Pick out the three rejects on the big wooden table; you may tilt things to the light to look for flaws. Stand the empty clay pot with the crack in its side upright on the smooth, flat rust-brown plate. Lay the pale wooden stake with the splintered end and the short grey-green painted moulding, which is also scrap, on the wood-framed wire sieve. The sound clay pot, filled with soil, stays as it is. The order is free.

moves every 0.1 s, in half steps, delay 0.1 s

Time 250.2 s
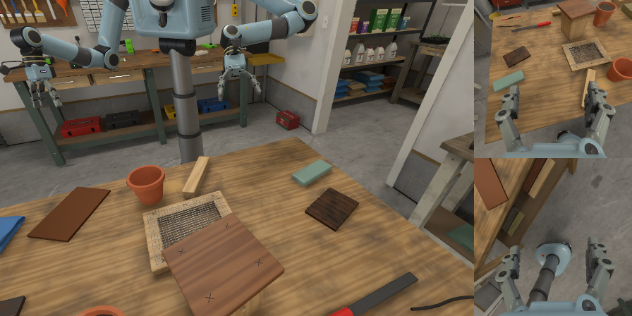C534 R329582462507596474412519544104e352557546 L504566446514565425401505486104e566515524

hold
R500506500 L500506500e500508502
R500520500e500520500 L500520500e500522502
R500536500e500536500 L500536500e500538502
R500544502e500544500 L500544500e500546500
R500540500e500544500 L500542500e501540496
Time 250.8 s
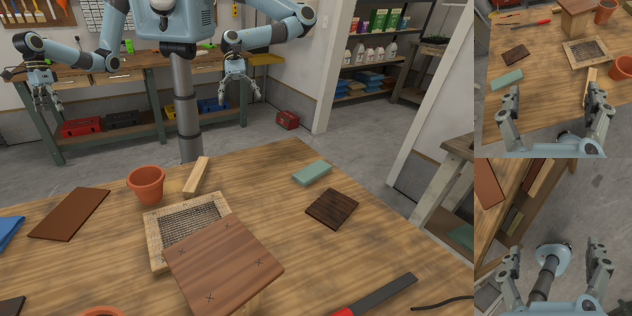C534 R329587462507596474412519544104e352560546 L504571446514565425401505486104e566519525

R500528500e500532500 L500528500e501526494
L500512502e501510496
hold
hold
hold
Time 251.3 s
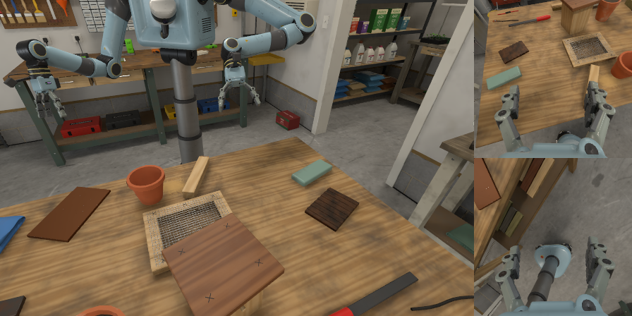C534 R329592462507596474412519544104e352567546 L504576446514565425401505486104e566525524

hold
L516526485500504500500
L534556469500510498500
L552582455500516500500
L563594449502520500500
L576600450504528501500
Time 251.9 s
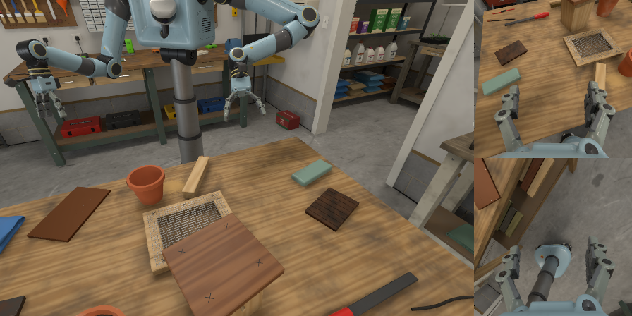C534 R329592462507596474412519544104e352567546 L510586440510564424400506492104e568519520

L584598450506532501500
L591588456510538502500
L598576462512540503500
L600556470512542501500
L602540479512540501500
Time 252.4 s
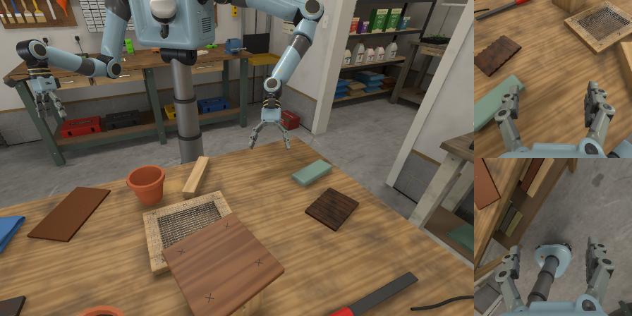C534 R329592462507596474412519544104e352567546 L532610429487569429402504522104e569513516

L597520490510538500500
L591506499508534500500
L588492501504532501500
L601484510507534498500
L607476515507536496500
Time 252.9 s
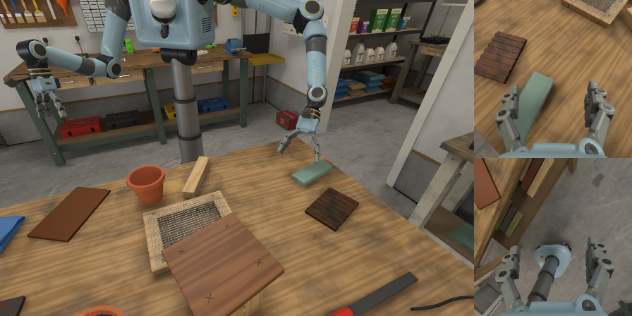C534 R330592462507596474412519544104e352567546 L556615427465574442415501552104e568515514

L600472520505530495500
L574480518505520495500
L538490511503510497500
hold
hold
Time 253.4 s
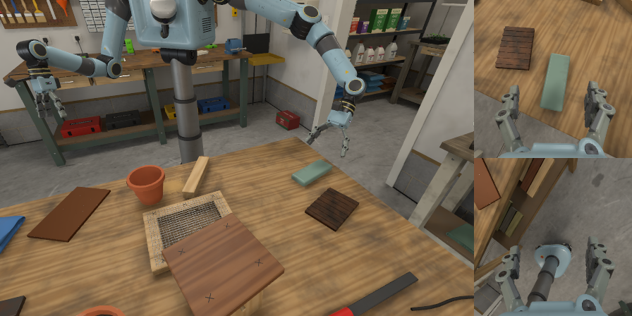C534 R330592462507596474412519544104e352567546 L577610431456578455429500570104e566519510

hold
hold
L488526491
L477554484
L472572481500500500500
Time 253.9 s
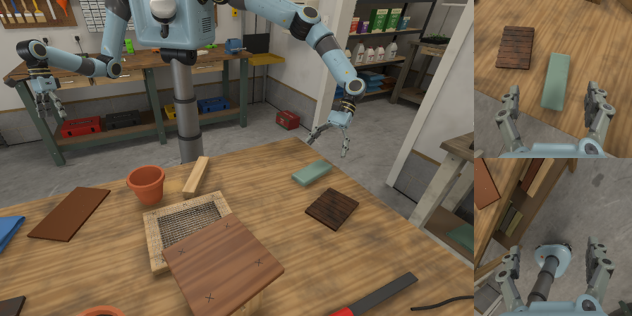C534 R330592462507596474412519544104e352567546 L576611430456578455429500570104e565522510

L477568482
L484552488
L491534496
L498518500
hold
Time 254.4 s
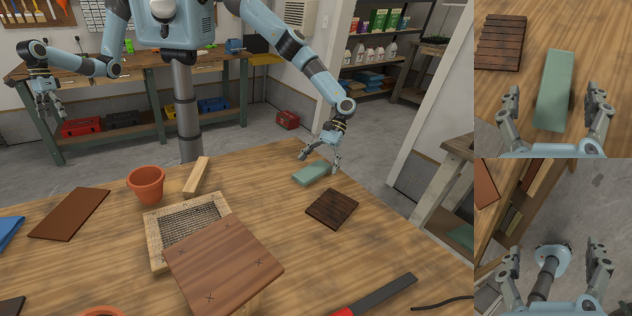C534 R329592462507596474412519544104e352567546 L571626426455577455429500571104e553538502

hold
hold
hold
L500500500500500500460
L500500500500500500460
L500500500500500500460
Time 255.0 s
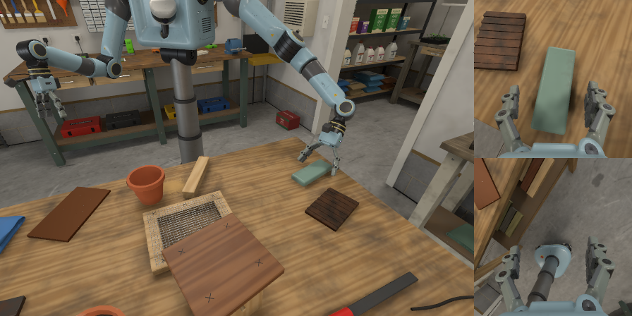C534 R329592462507596474412519544104e352567546 L571627426455578456429500571103e552538501

L500498500500500500460
L500498500500500500460
L500498502500500500460
L500500502500500500490
L500502500500500500490
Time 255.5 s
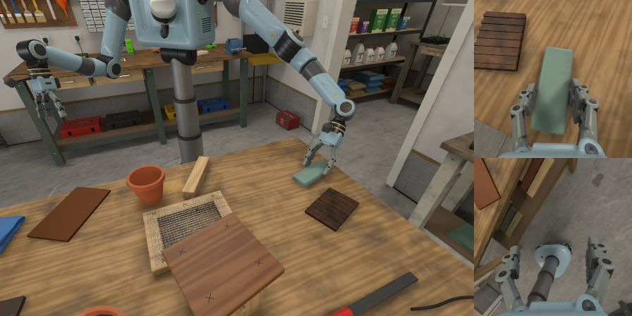C534 R329592462507596474412519544104e352567546 L571627426455578456429500571059e552538501

L500500500500500500490
L500488500500500500490
L500472500
L496452499
L490442498
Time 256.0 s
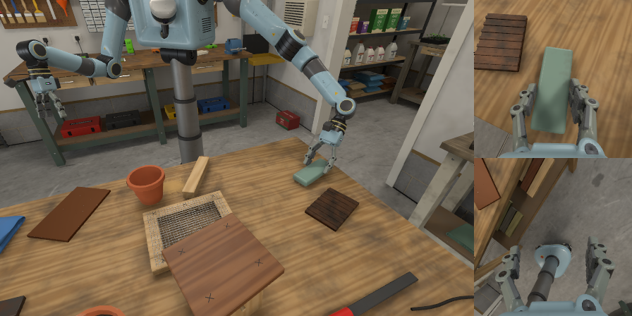C534 R330592462507596474412519544104e352567546 L571625426456578456429500571058e555536504

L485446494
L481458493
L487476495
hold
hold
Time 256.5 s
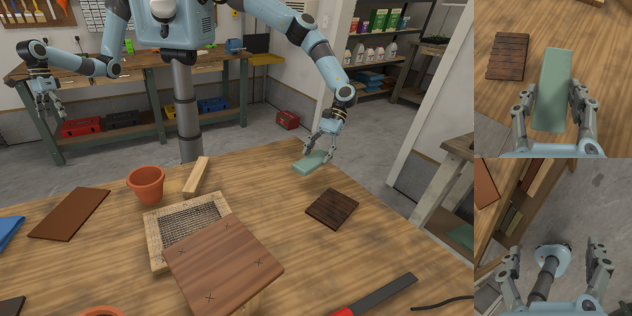C534 R329592462507596474412519544104e352567546 L568614425456578456429500571058e563525509

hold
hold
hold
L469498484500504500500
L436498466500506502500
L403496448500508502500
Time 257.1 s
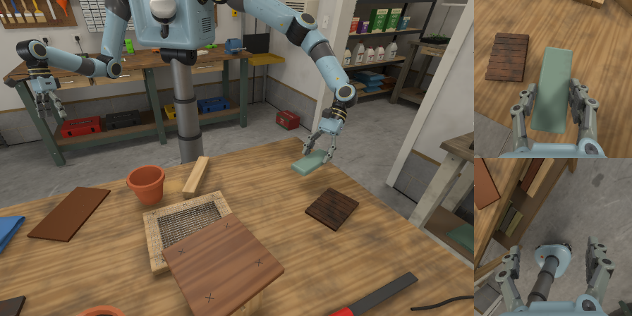C534 R330592462507596474412519544104e352567546 L566614424455578456430500571058e563525509

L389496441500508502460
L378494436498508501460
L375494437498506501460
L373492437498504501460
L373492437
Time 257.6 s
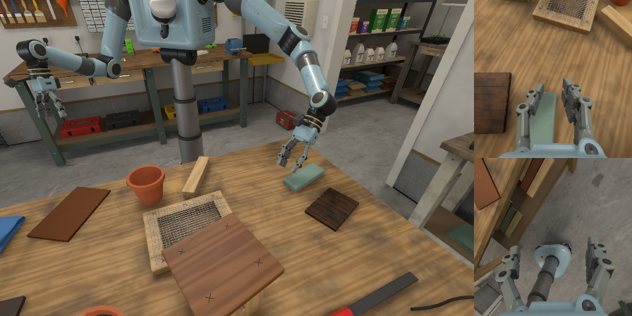C534 R330592462507596474412519544104e352567546 L538613409451577459435499576028e555536504

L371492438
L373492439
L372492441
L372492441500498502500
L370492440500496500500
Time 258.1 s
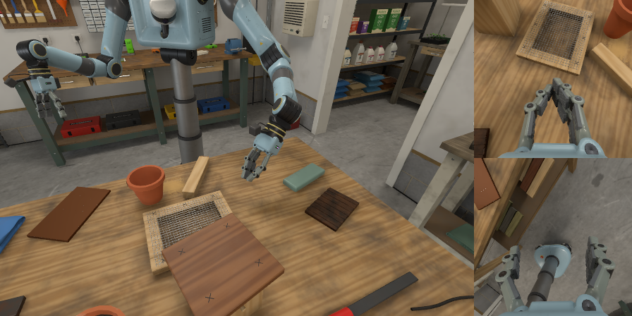C534 R329592462507596474412519544104e352567546 L505611392451576459436500576000e536550494

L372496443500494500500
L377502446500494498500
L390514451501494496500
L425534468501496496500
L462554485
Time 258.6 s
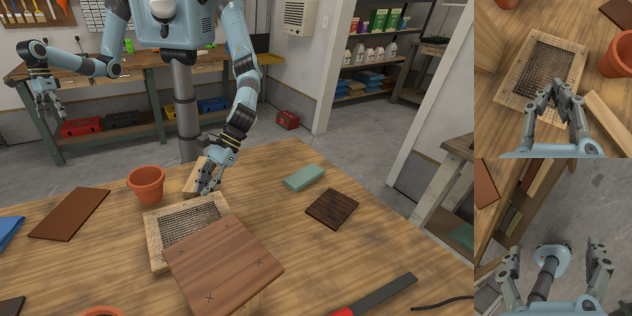C534 R329592462507596474412519544104e352567546 L474611377453577457433500574000e509555480

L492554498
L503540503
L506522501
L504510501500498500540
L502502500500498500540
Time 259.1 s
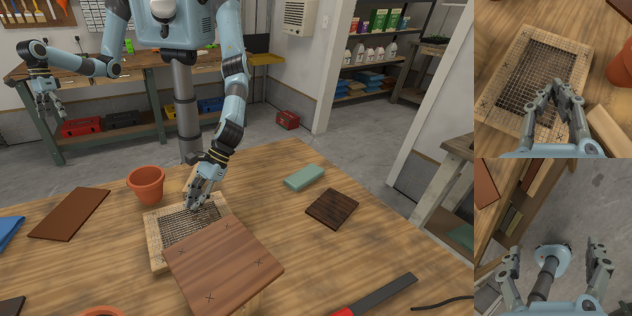C534 R330592462507596474412519544104e352567546 L468622375453578457432500574000e501554475

L503502503500500500540
L501500502500500500540
L502500500500500498540
L500498500500500498536
L500498500500500500500
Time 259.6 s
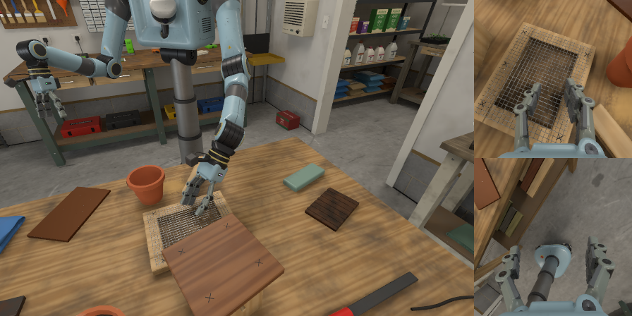C534 R329592462507596474412519544104e352567546 L469622375454578457432500573051e501554476

hold
hold
hold
L501470504
L510442509
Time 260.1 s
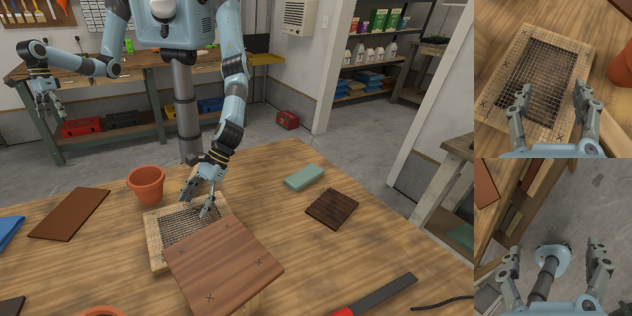C534 R329592462507596474412519544104e352567546 L469622375454578457432500573073e501553475

L546434523498504501500
L583448538497506503531
L614470550499508504500
L625486554499510504500
L630496558500508502500
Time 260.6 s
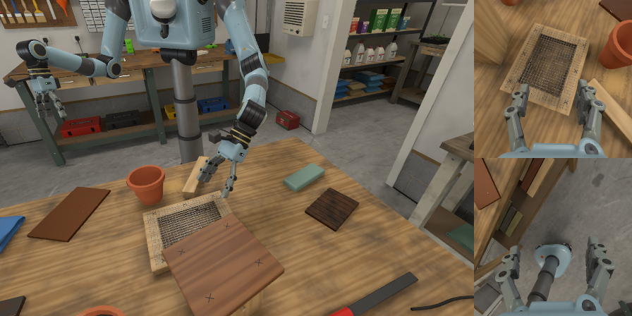C534 R330592462508596474412519544104e352567546 L486610384452577458434500575085e519555485

L632500558500508502500
L632500560
L632502558500504502500
L632502560
L632502560500502500500
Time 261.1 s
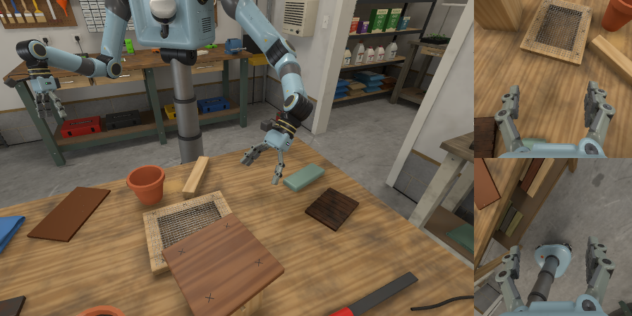C534 R330592462508596474412519544104e352567546 L520610399448576460438500578104e544545497

L629500562502500499500
L627500561
L625500563500496498500
L619500561500494498500
L604498554500494498500
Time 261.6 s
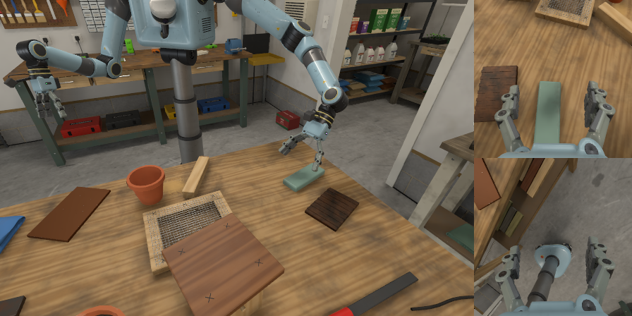C534 R329592462508596474412519544104e352567546 L553611415450576459437499577104e559531504

L582496542
L545498525500498500500
hold
hold
L498500500
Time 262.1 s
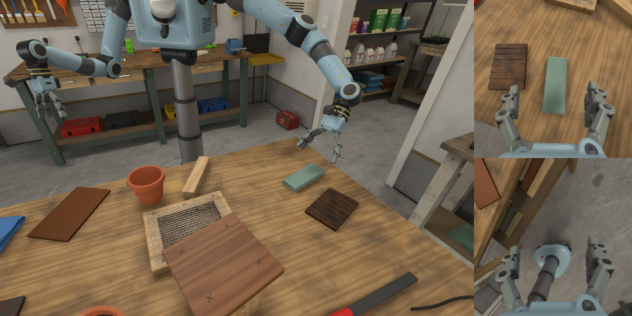C534 R329592462507596474412519544104e352567546 L567610422451576458435500576104e562526506

L498504500
L487530493
L475558484499502498500
L468572480
L473570483
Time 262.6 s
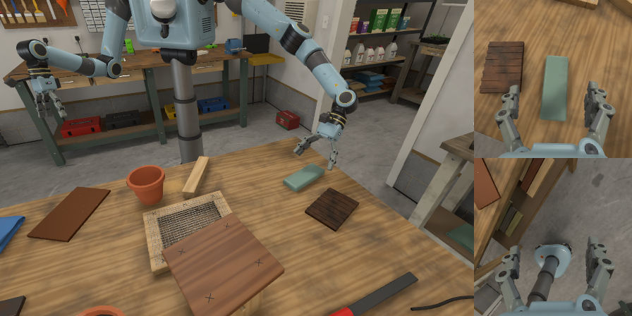C534 R330592462507596474412519544104e352567546 L563618420451576458436500577104e558532504

L483552492502500500500
L491532496
L498514500
L500506500
hold
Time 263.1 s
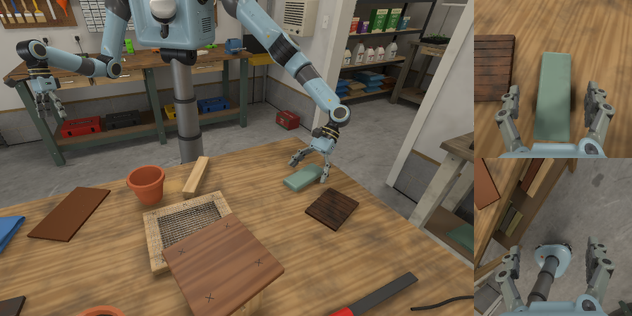C534 R329592462507596474412519544104e352567546 L560628418450577459436500577104e546540494

hold
hold
L500500500500500500460
L500500502500500500460
L500500502500500500460
hold
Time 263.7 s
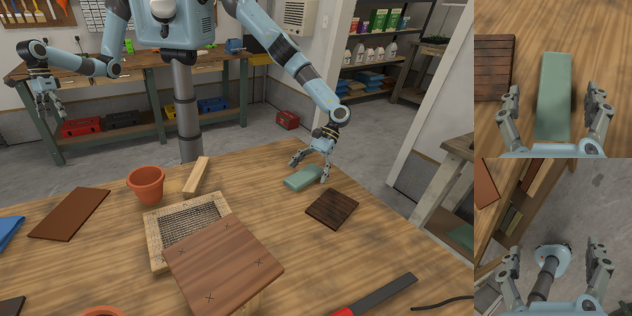C534 R329592462507596474412519544104e352567546 L560628418450577459436500577104e546541493

L500498500
hold
L500498500500500500460
L500498500500500500460
L500500500500500500460
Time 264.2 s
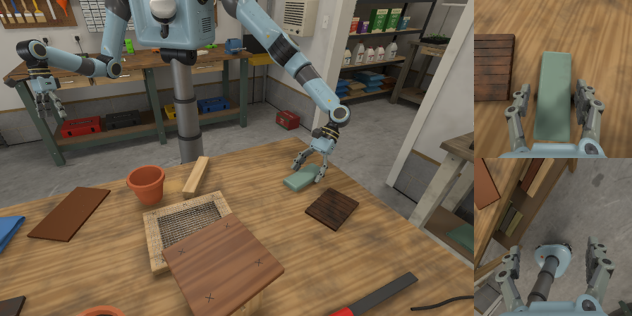C534 R329592462507596474412519544104e352567546 L560628418451577459436500577070e546541494

L500500500500500500460
L500500500500500500490
L500500500500500500490
L500498500500500500490
L500486500
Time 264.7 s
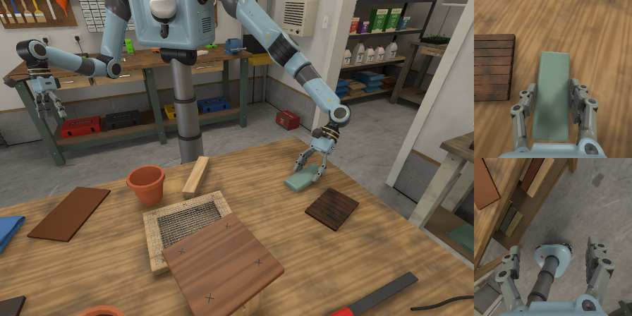C534 R329592462507596474412519544104e352567546 L560628418450577459436500577058e546540493

L500470500
L496452499
L490442498
L484446496
L482456496
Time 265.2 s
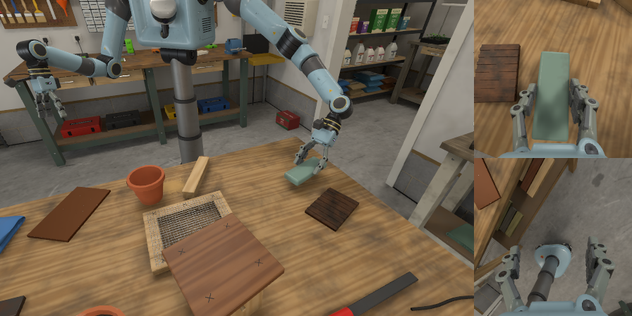C534 R330592462507596474412519544104e352567546 L559618418451577459436500577058e554536502

L487474495
hold
hold
hold
L472498487500502500500
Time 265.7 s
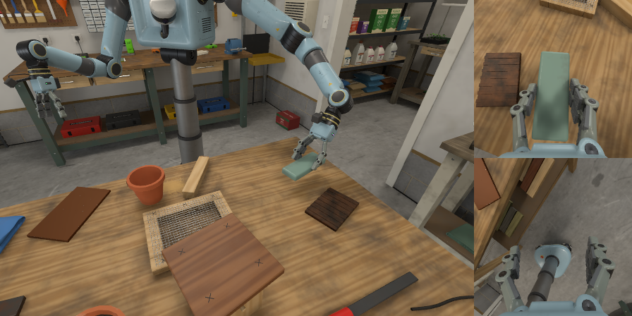C534 R329592462507596474412519544104e352567546 L557614417451577459436500577058e558531504

L441498472500504502500
L412496456500506502500
L397494449500506502500
L388492444498506501500
L384492444498504501500
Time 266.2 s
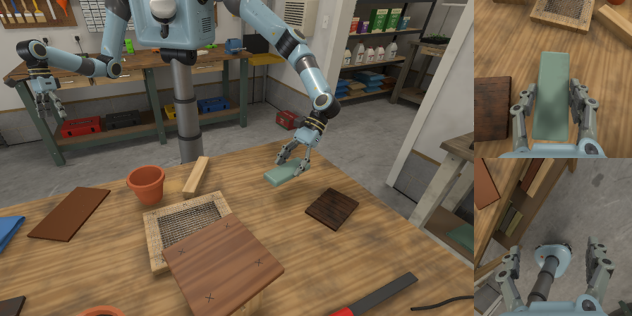C534 R330592462507596474412519544104e352567546 L538614407448576461439499579058e553537501

L382492445
L380492445500502502500
L380490445
L380490445
L379490446498498500500
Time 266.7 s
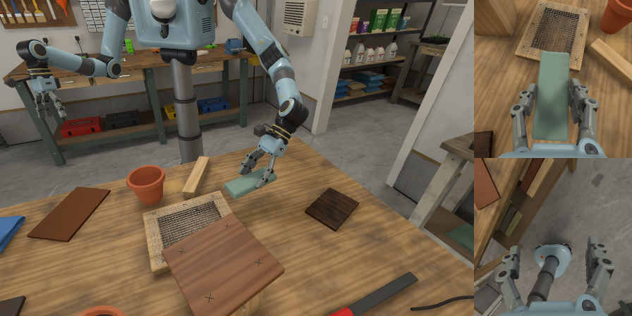C534 R329592462507596474412519544104e352567546 L508612392447575462441499581058e538548492

L379490448
L381492449500496500500
L383498449500496500500
L390508453500496498500
L405522461501496496500
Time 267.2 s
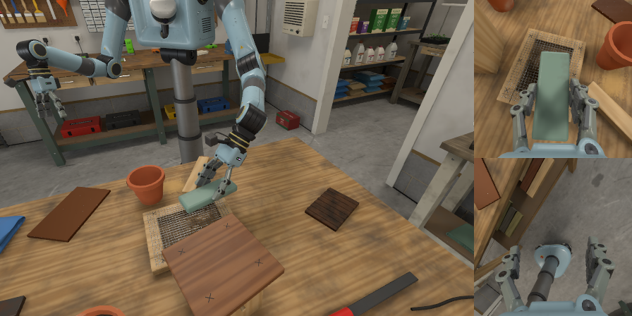C534 R329592462507596474412519544104e352567546 L477611378448576460439500579058e515553480

L442540476500496498500
L478552491
L500546500
L505530503
L503516503
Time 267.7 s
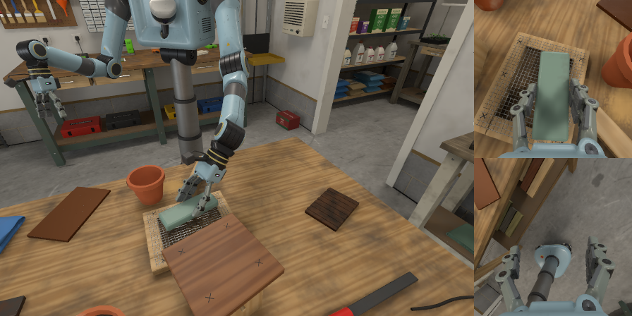C534 R330592462507596474412519544104e352567546 L466620374449576460438500578058e500551472

L501508502500500498515
hold
hold
hold
hold
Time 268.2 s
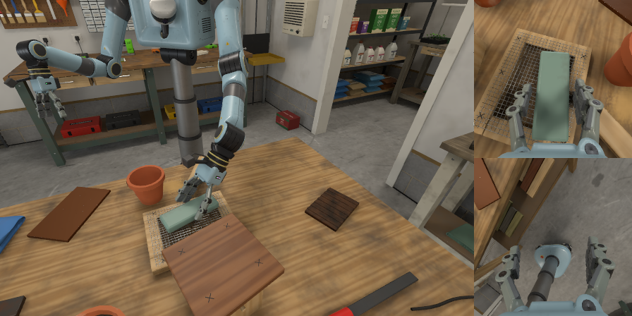C534 R329592462507596474412519544104e352567546 L466622374450577460438500578073e499550471

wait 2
L502478500
L505454505498500501500
L507442514489498512500
L509446525479496526500
L512464538471492536500
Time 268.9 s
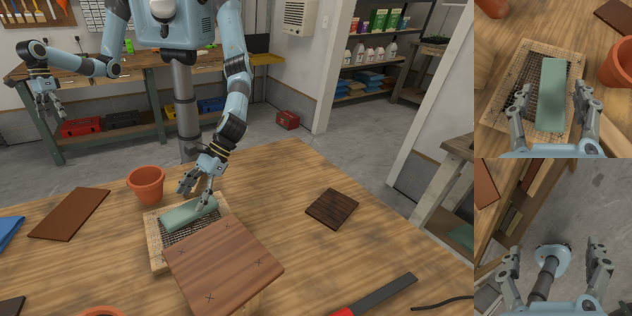C534 R329592462508596474412519544104e352567546 L467613375447572456437501577073e504554476

L514482544467486542497
L513496550466478541500
L511498550466472539500
L506500553468464529507
L504498552470456522500
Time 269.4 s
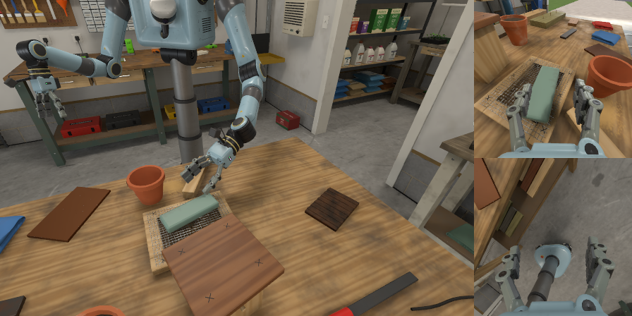C534 R329592462508596474412519544104e352567546 L470610387439537430424498565073e517564499

L501502556479448511500
L500506562487440503500
L499500555496446499500
L497498547505462497500
L497500536511474496500
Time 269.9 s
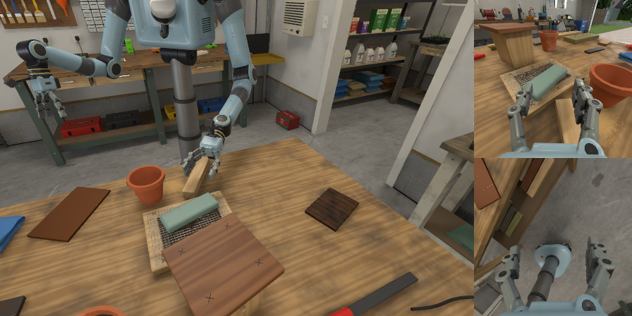C534 R329592462507596474412519544104e352567546 L470610400474523406404500527070e511572524

L497504536514478495500
L498502534511478496500
L497500540515480497500
L494500558528486496500
L492502578542496498500
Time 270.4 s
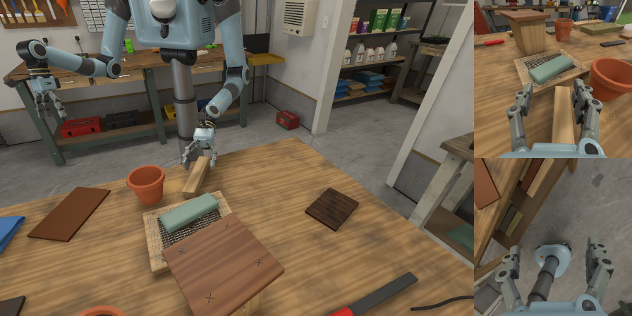C534 R329592462507596474412519544104e352567546 L470610410493535407400501508070e504574534

L487498587548508497500
L487496581546514497500
L490496549529512499500
L496498518
hold
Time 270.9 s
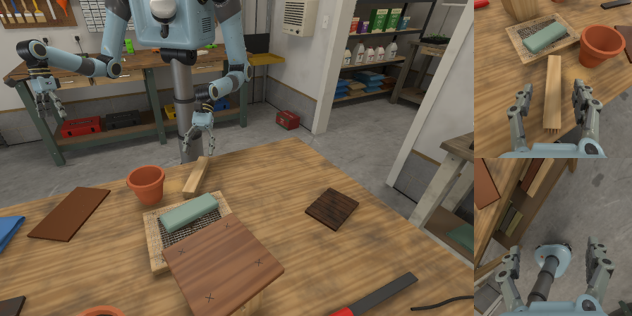C534 R329592462507596474412519544104e352567546 L467609427489564424401500514070e506573543

L502500499502500500500
hold
hold
L497526485
L497552470
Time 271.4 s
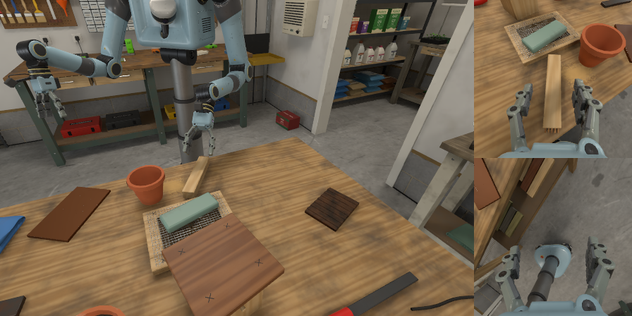C534 R329592462507596474412519544104e352567546 L468609427489564424401499514070e507573543

L498566467
L498560475
L499546485
L499530494
L500516498
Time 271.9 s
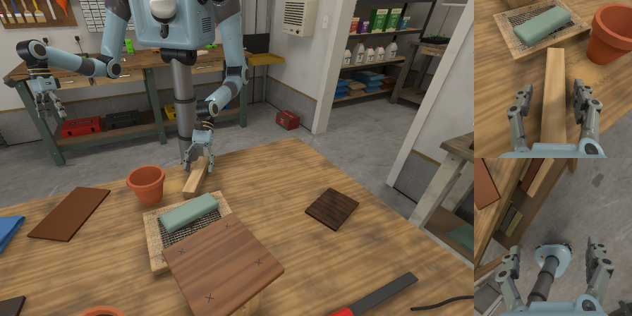C534 R329592462507596474412519544104e352567546 L467624420489564424401500514070e503574536

L500508500
hold
hold
L500500500500500500460
L500500500500500500460
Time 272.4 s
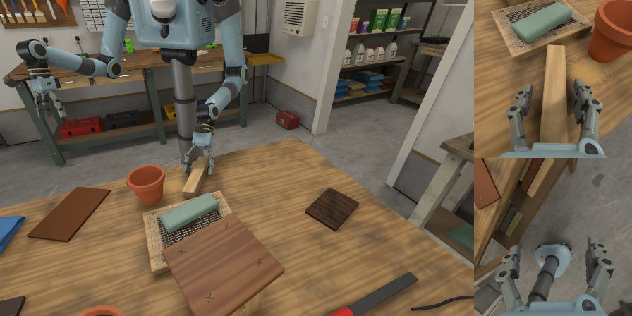C534 R329592462507596474412519544104e352567546 L467625420489564424401500514070e502574536

L500498500500500500460
L502498500500500500460
L502500500500500500460
L500500500500500500490
L500498500500500500490
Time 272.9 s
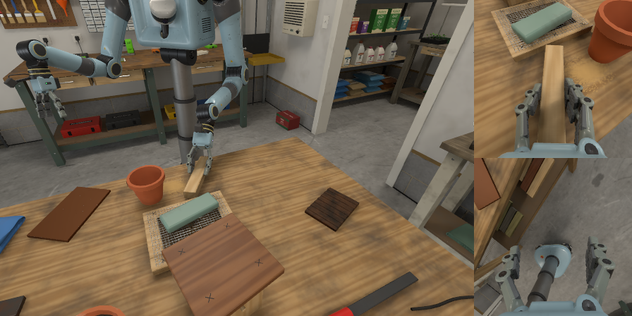C534 R329592462507596474412519544104e352567546 L467625420489564424401499514040e503574536

L500486500500500500490
L500470500
L500452498
L501444494
L501448488
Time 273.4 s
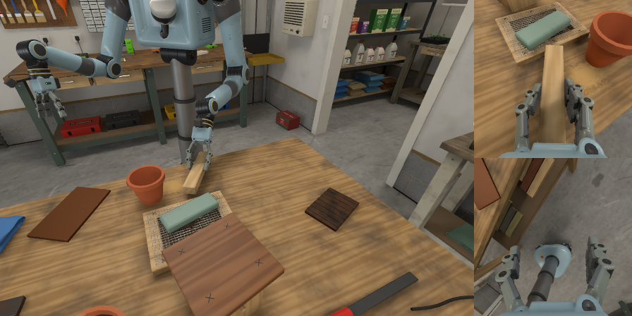C534 R329592462507596474412519544104e352567546 L467619420489565424401499514039e504574536

L502458484
L501476488
L501488494
hold
hold
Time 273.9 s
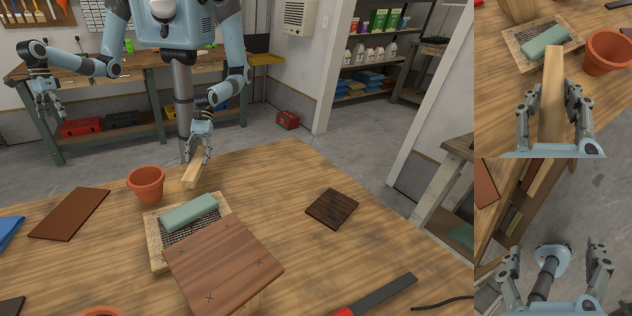C534 R329592462507596474412519544104e352567546 L467612417489565424401499514039e505574533

hold
R500502502
R500506502e500508500 Le500508500
R500512502e500514500 L500498502e502514500
R502518500e500520500 Le502520499
R500522500e500524500 Le503522497
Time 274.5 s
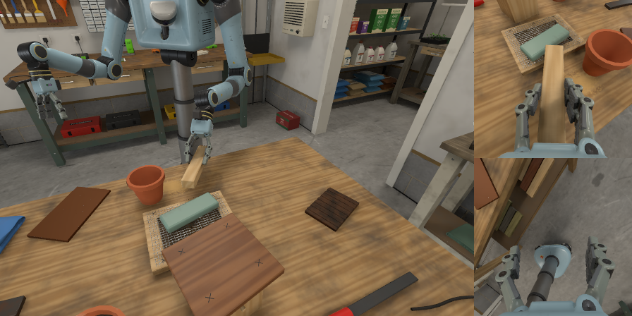C534 R329594462507596474412519544104e352568546 L467612417489565424401500514039e506575533

R500528500e500528500 Le505528497
R500530500e500532500 Le505532495
R500534500e500536500 L498496500e506536493
R500538500e500540500 Le506540491
R500542502e500544500 Le507542489
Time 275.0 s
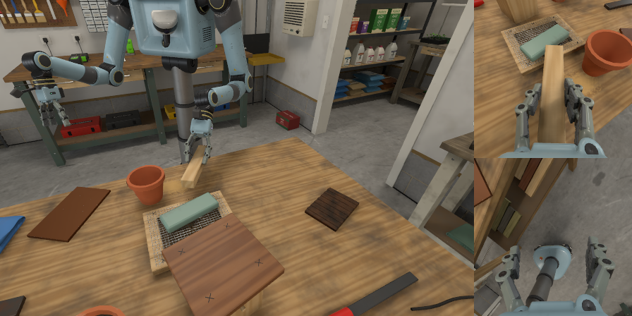C534 R329602462507596474412519544104e352576546 L467611417489565424401499514039e507582532

R500544502e500546500 Le507542489
R501544502e500544500 L500498500e507542487
R502546500e502544500 Le505542487
R500546500e502544500 Le506542485
R500546500e500544500 Le506542483
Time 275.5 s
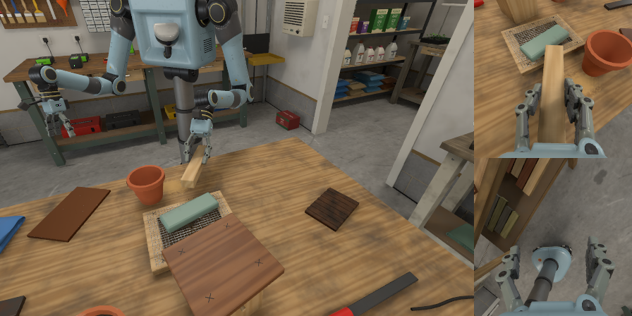C534 R330614462507596474412519544104e352587546 L467611417489564424401499514039e509593529

R500544500e500544500 Le506542483
R500542500e500544500 Le505542481
R500538502e498544500 Le507542481
R500536502e499544498 L500500500e505540479
R500532500e499538498 Le505536481
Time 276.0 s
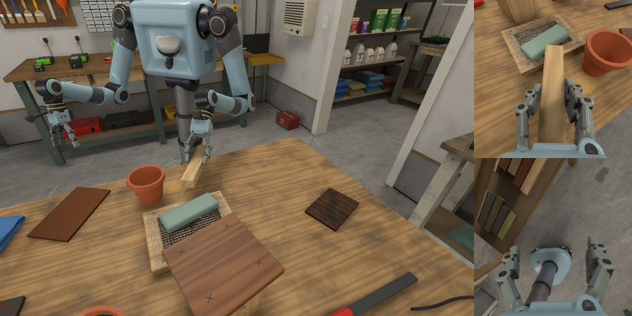C534 R329625462507596474412519544104e352598546 L467611417489564424401499514039e511603525

R500528500e499532498 Le502528482
R500522500e500524500 Le503522486
R500520502e500520500 L500500502e500518490
R500514502e500514500 Le499514494
R500508500e500510500 L500502500
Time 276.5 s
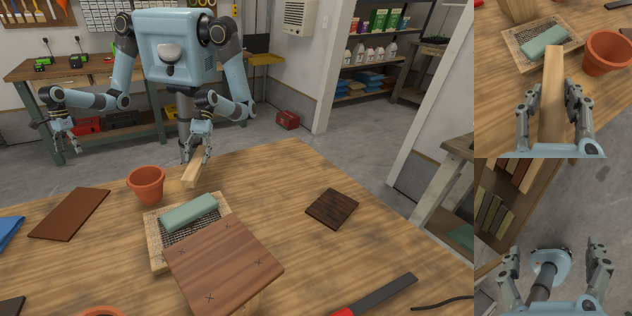C534 R329632462507596474412519544104e352606546 L467611417489564424401499514039e512610520

L500500500
hold
hold
hold
L509484471484496500500
L519464437465492502500
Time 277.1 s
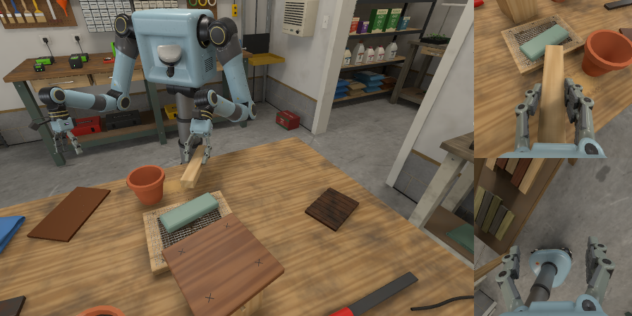C534 R329632462507596474412519544104e352607546 L467611417489564424401499514039e512612520

L529448406449488506500
L534440391438488508500
L539434382430490508500
L539434382428498508500
L534442393437514506500
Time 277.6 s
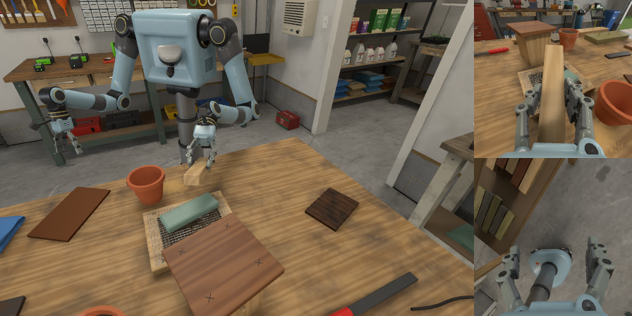C534 R329632462507596474412519544104e352607546 L475599394495526404400499505039e515610514

L529454406448530504500
L519474420467544500500
L512488431484552496500
L508498450499546494500
L508506467508536492500
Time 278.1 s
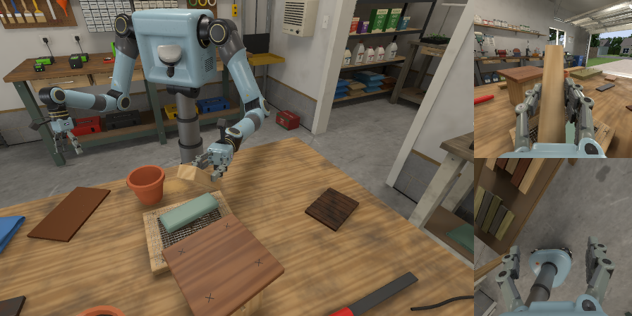C534 R330632462507596474412519544104e352607546 L480590370467488406406502533039e525600499

L503516478513528489500
L501510478513526491500
L494520474520532484500
L489536469533538473500
L485550470544538463500
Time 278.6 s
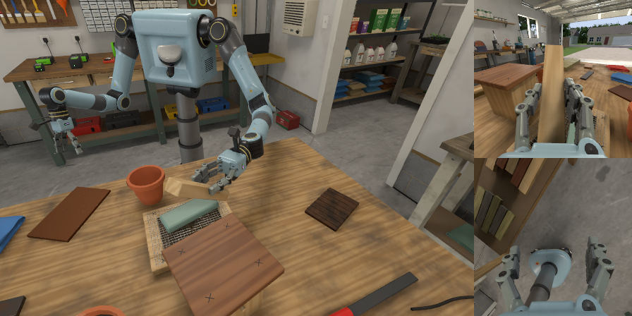C534 R329632462507596474412519544104e352607546 L480594363441501419419505559039e528593487

L484556472549532456500
R500500502 L487556476550522452500
L494554482547514451500
L498558491536508463500
L500562498520504478500
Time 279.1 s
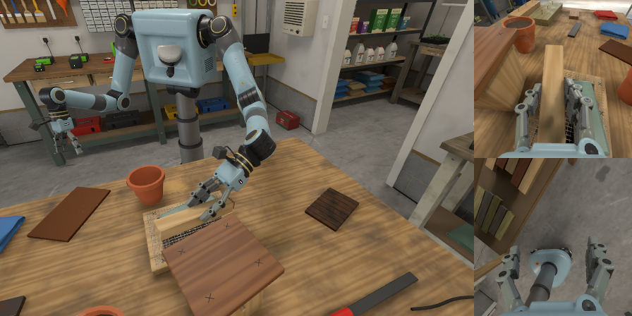C534 R329632462507596474412519544104e352607546 L476608356434554448439502579039e514579465

L502556500
L502540500501500496500
L500520500
L498508500500498500514
hold
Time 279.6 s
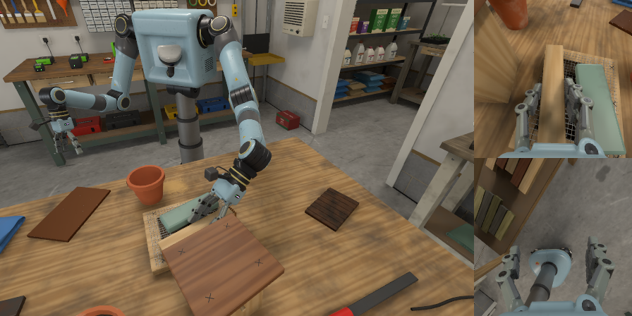C534 R330632462507596474412519544104e352607546 L476620355439565455441500581039e508576461

L501500502500500500500
hold
hold
hold
L501470502
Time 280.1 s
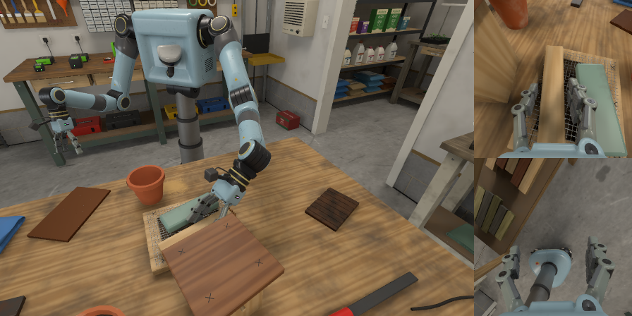C534 R329632462507596474412519544104e351607546 L476621355439565454441500580054e508576461

L502442507
L494430525498498501500
L484442550500496502540
L473460578497492505540
L467476597494490507540
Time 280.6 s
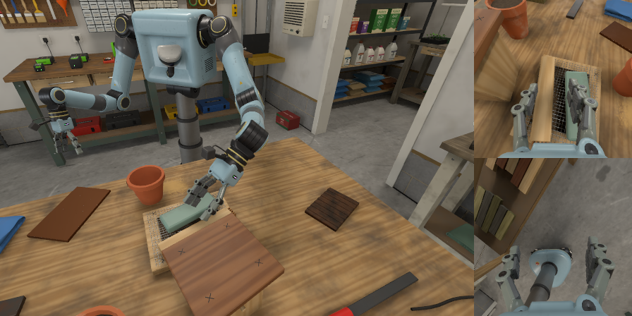C534 R329632462507596474412519544104e351607546 L475607362440564452438501579058e514581466

L460494618492490508540
L457500628491490510529
L454500633491492512500
L452496631491496512500
L444500622493498513500
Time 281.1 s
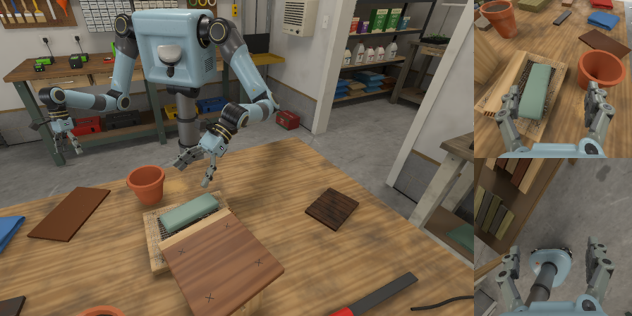C534 R329632462508596474412519544104e351607546 L465605392441555441430502571104e532593492

L435506610493498513500
L432512587493496511500
L440512564494494509500
L463510534
hold
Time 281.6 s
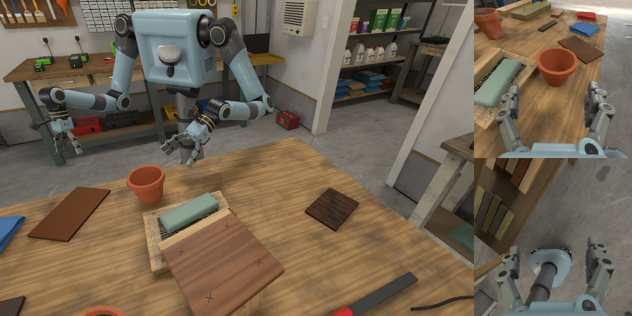C534 R329632462507596474412519544104e352607546 L450607414440546434426501567104e530603512

hold
L502500499500500500500
hold
hold
L494526492
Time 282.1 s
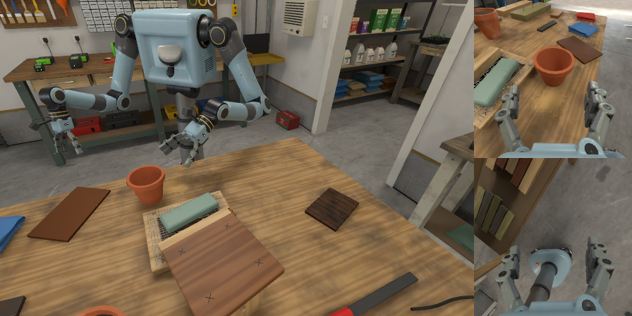C534 R329632462507596474412519544104e352607546 L449607414440546434426501567104e527604514

L486554482
L471572468
L459570455
L450558443
L445540438
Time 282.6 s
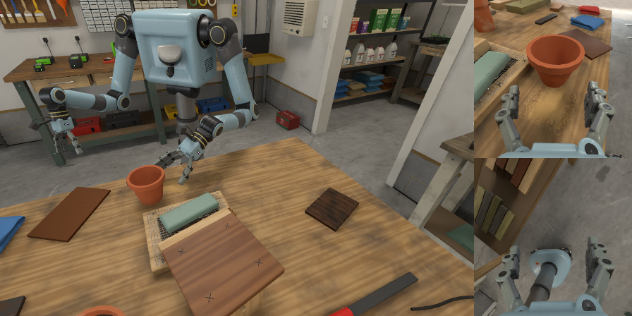C534 R329632462507596474412519544104e352607546 L443622407440546434426500568104e514610515

L448520442
L458508453
L471502468
L480502479
L490500489
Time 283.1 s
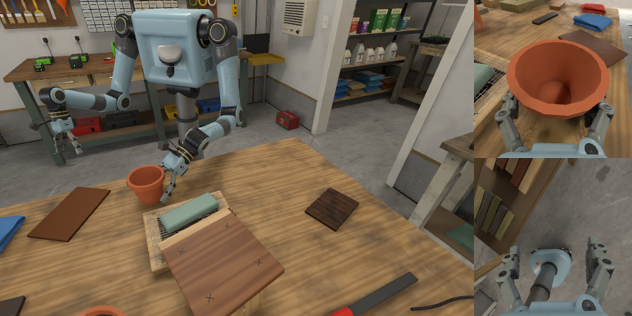C534 R329632462507596474412519544104e352607546 L432626395440546435427500568104e496612506

L495498495
hold
hold
L502500500500500500460
L502500500500500500460
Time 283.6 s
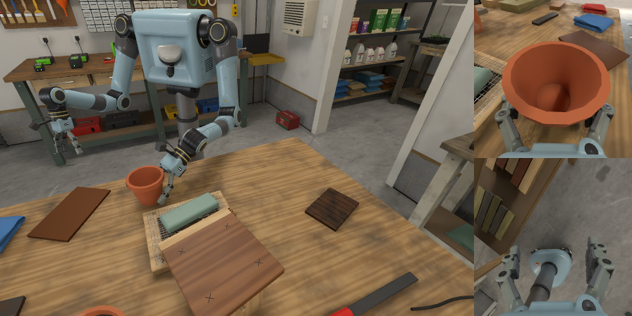C534 R329632462507596474412519544104e352607546 L430626394440546435426500568104e494611504

L500500500500500500460
L500498500500500500460
L500500500500500500490
L500498500500500500490
L500496500500500502490
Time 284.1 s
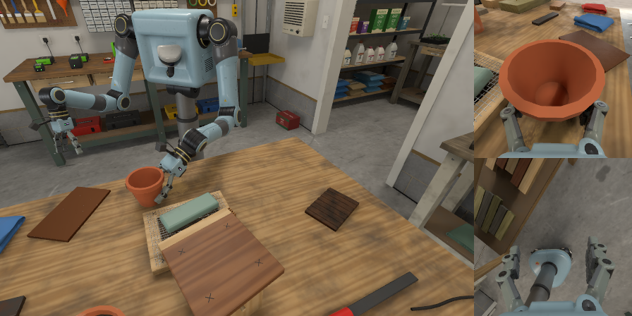C534 R329632462507596474412519544104e352607546 L431626394440546434426501568087e494611504

L500486500500500502490
L500470500
L496452501
L492442500
L486446497
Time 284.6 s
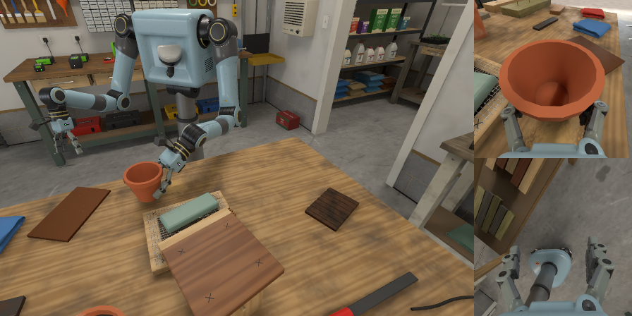C534 R329632462507596474412519544104e352607546 L430620393440546434426500568086e494611503

L482456496
L488476497
hold
hold
hold
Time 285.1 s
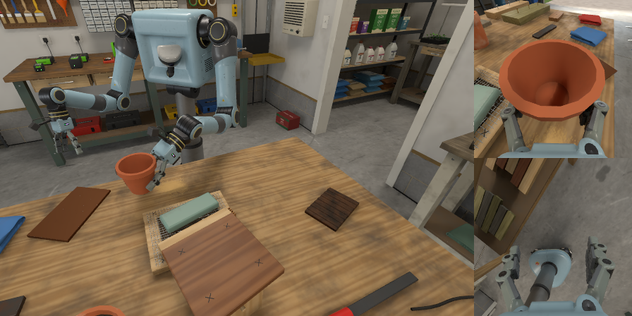C534 R329632462507596474412519544104e352607546 L428613393440546434426500568086e491610500

L467498490500510500500
L431496479500520500500
L397496467500528500500
L381498463500534500500
L370496461500538500500
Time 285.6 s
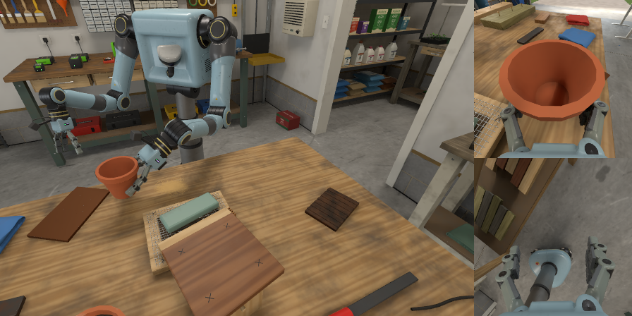C534 R329632462507596474412519544104e352607546 L412613388431546444437501578086e482607493

L367496464500536500500
L369504473500528500500
L381514482500518500500
L418536491500508500500
L460552497500504500500
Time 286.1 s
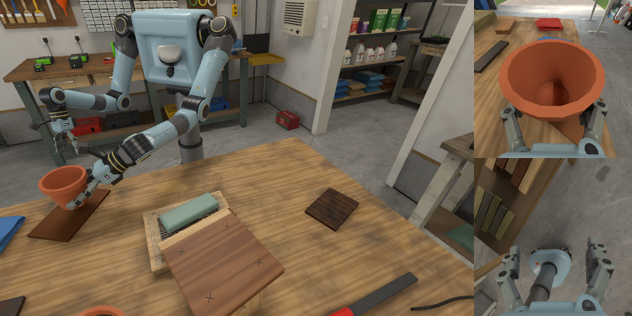C534 R329632462507596474412519544104e352607546 L380615380419545463459500591086e461589474

L489552502
L500534500
L502518500
L502508500500498498515
hold
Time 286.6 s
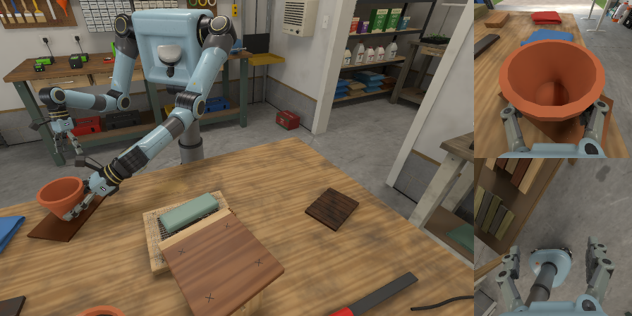C534 R329632462507596474412519544104e352607546 L376624380418545464460501592087e458584471

L501502502500500500500
hold
hold
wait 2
L519496509
L541492518
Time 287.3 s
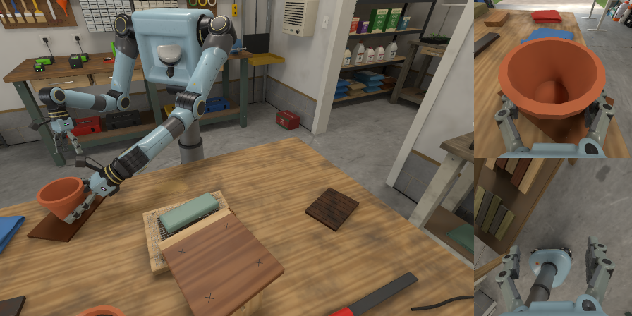C534 R329632462507596474412519544104e352607546 L377625380419546464460501591104e458584471

L572490534
L590482544
L601472549500502500500
L594458547502504500500
L564442532
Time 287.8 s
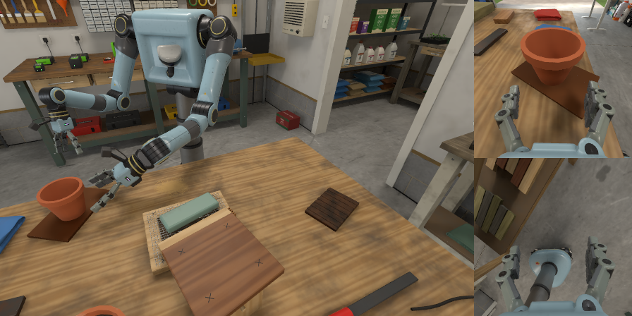C534 R329632462508596474412519544104e351607546 L395621388419546463459501591104e471599483

L531436516500502502500
L507454504
L502482500500500500500
hold
hold
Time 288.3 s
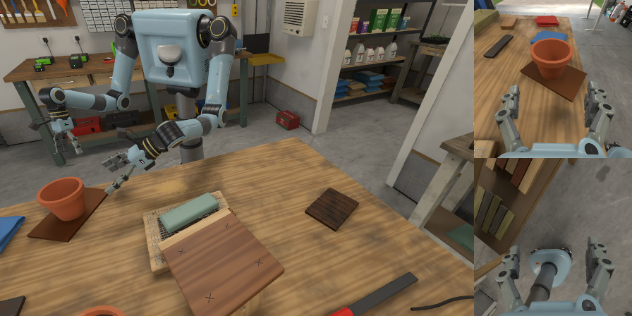C534 R329632462507596474412519544104e351607546 L404610392419546464460500592104e478602485

hold
hold
hold
hold
hold
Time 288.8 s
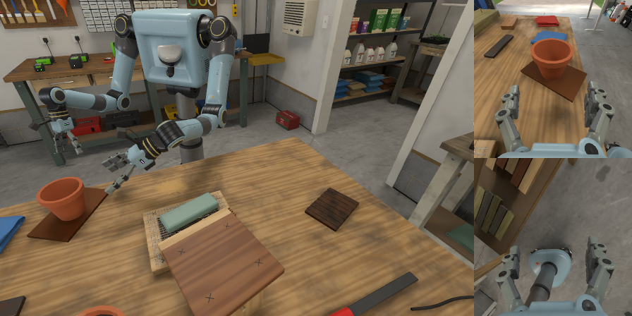C534 R329632462507596474412519544104e352607546 L404610392419546464460500592104e478602485

hold
hold
hold
hold
hold
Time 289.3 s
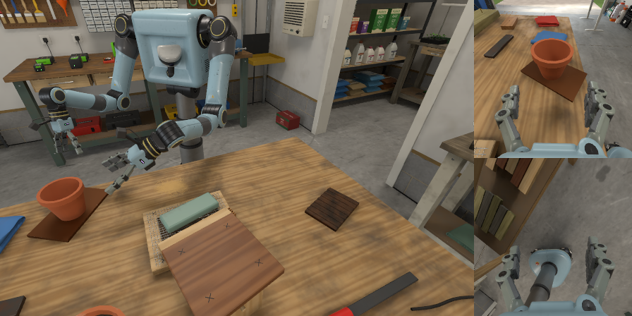C534 R329632462507596474412519544104e352607546 L404610392419546464460500592104e478602485

done
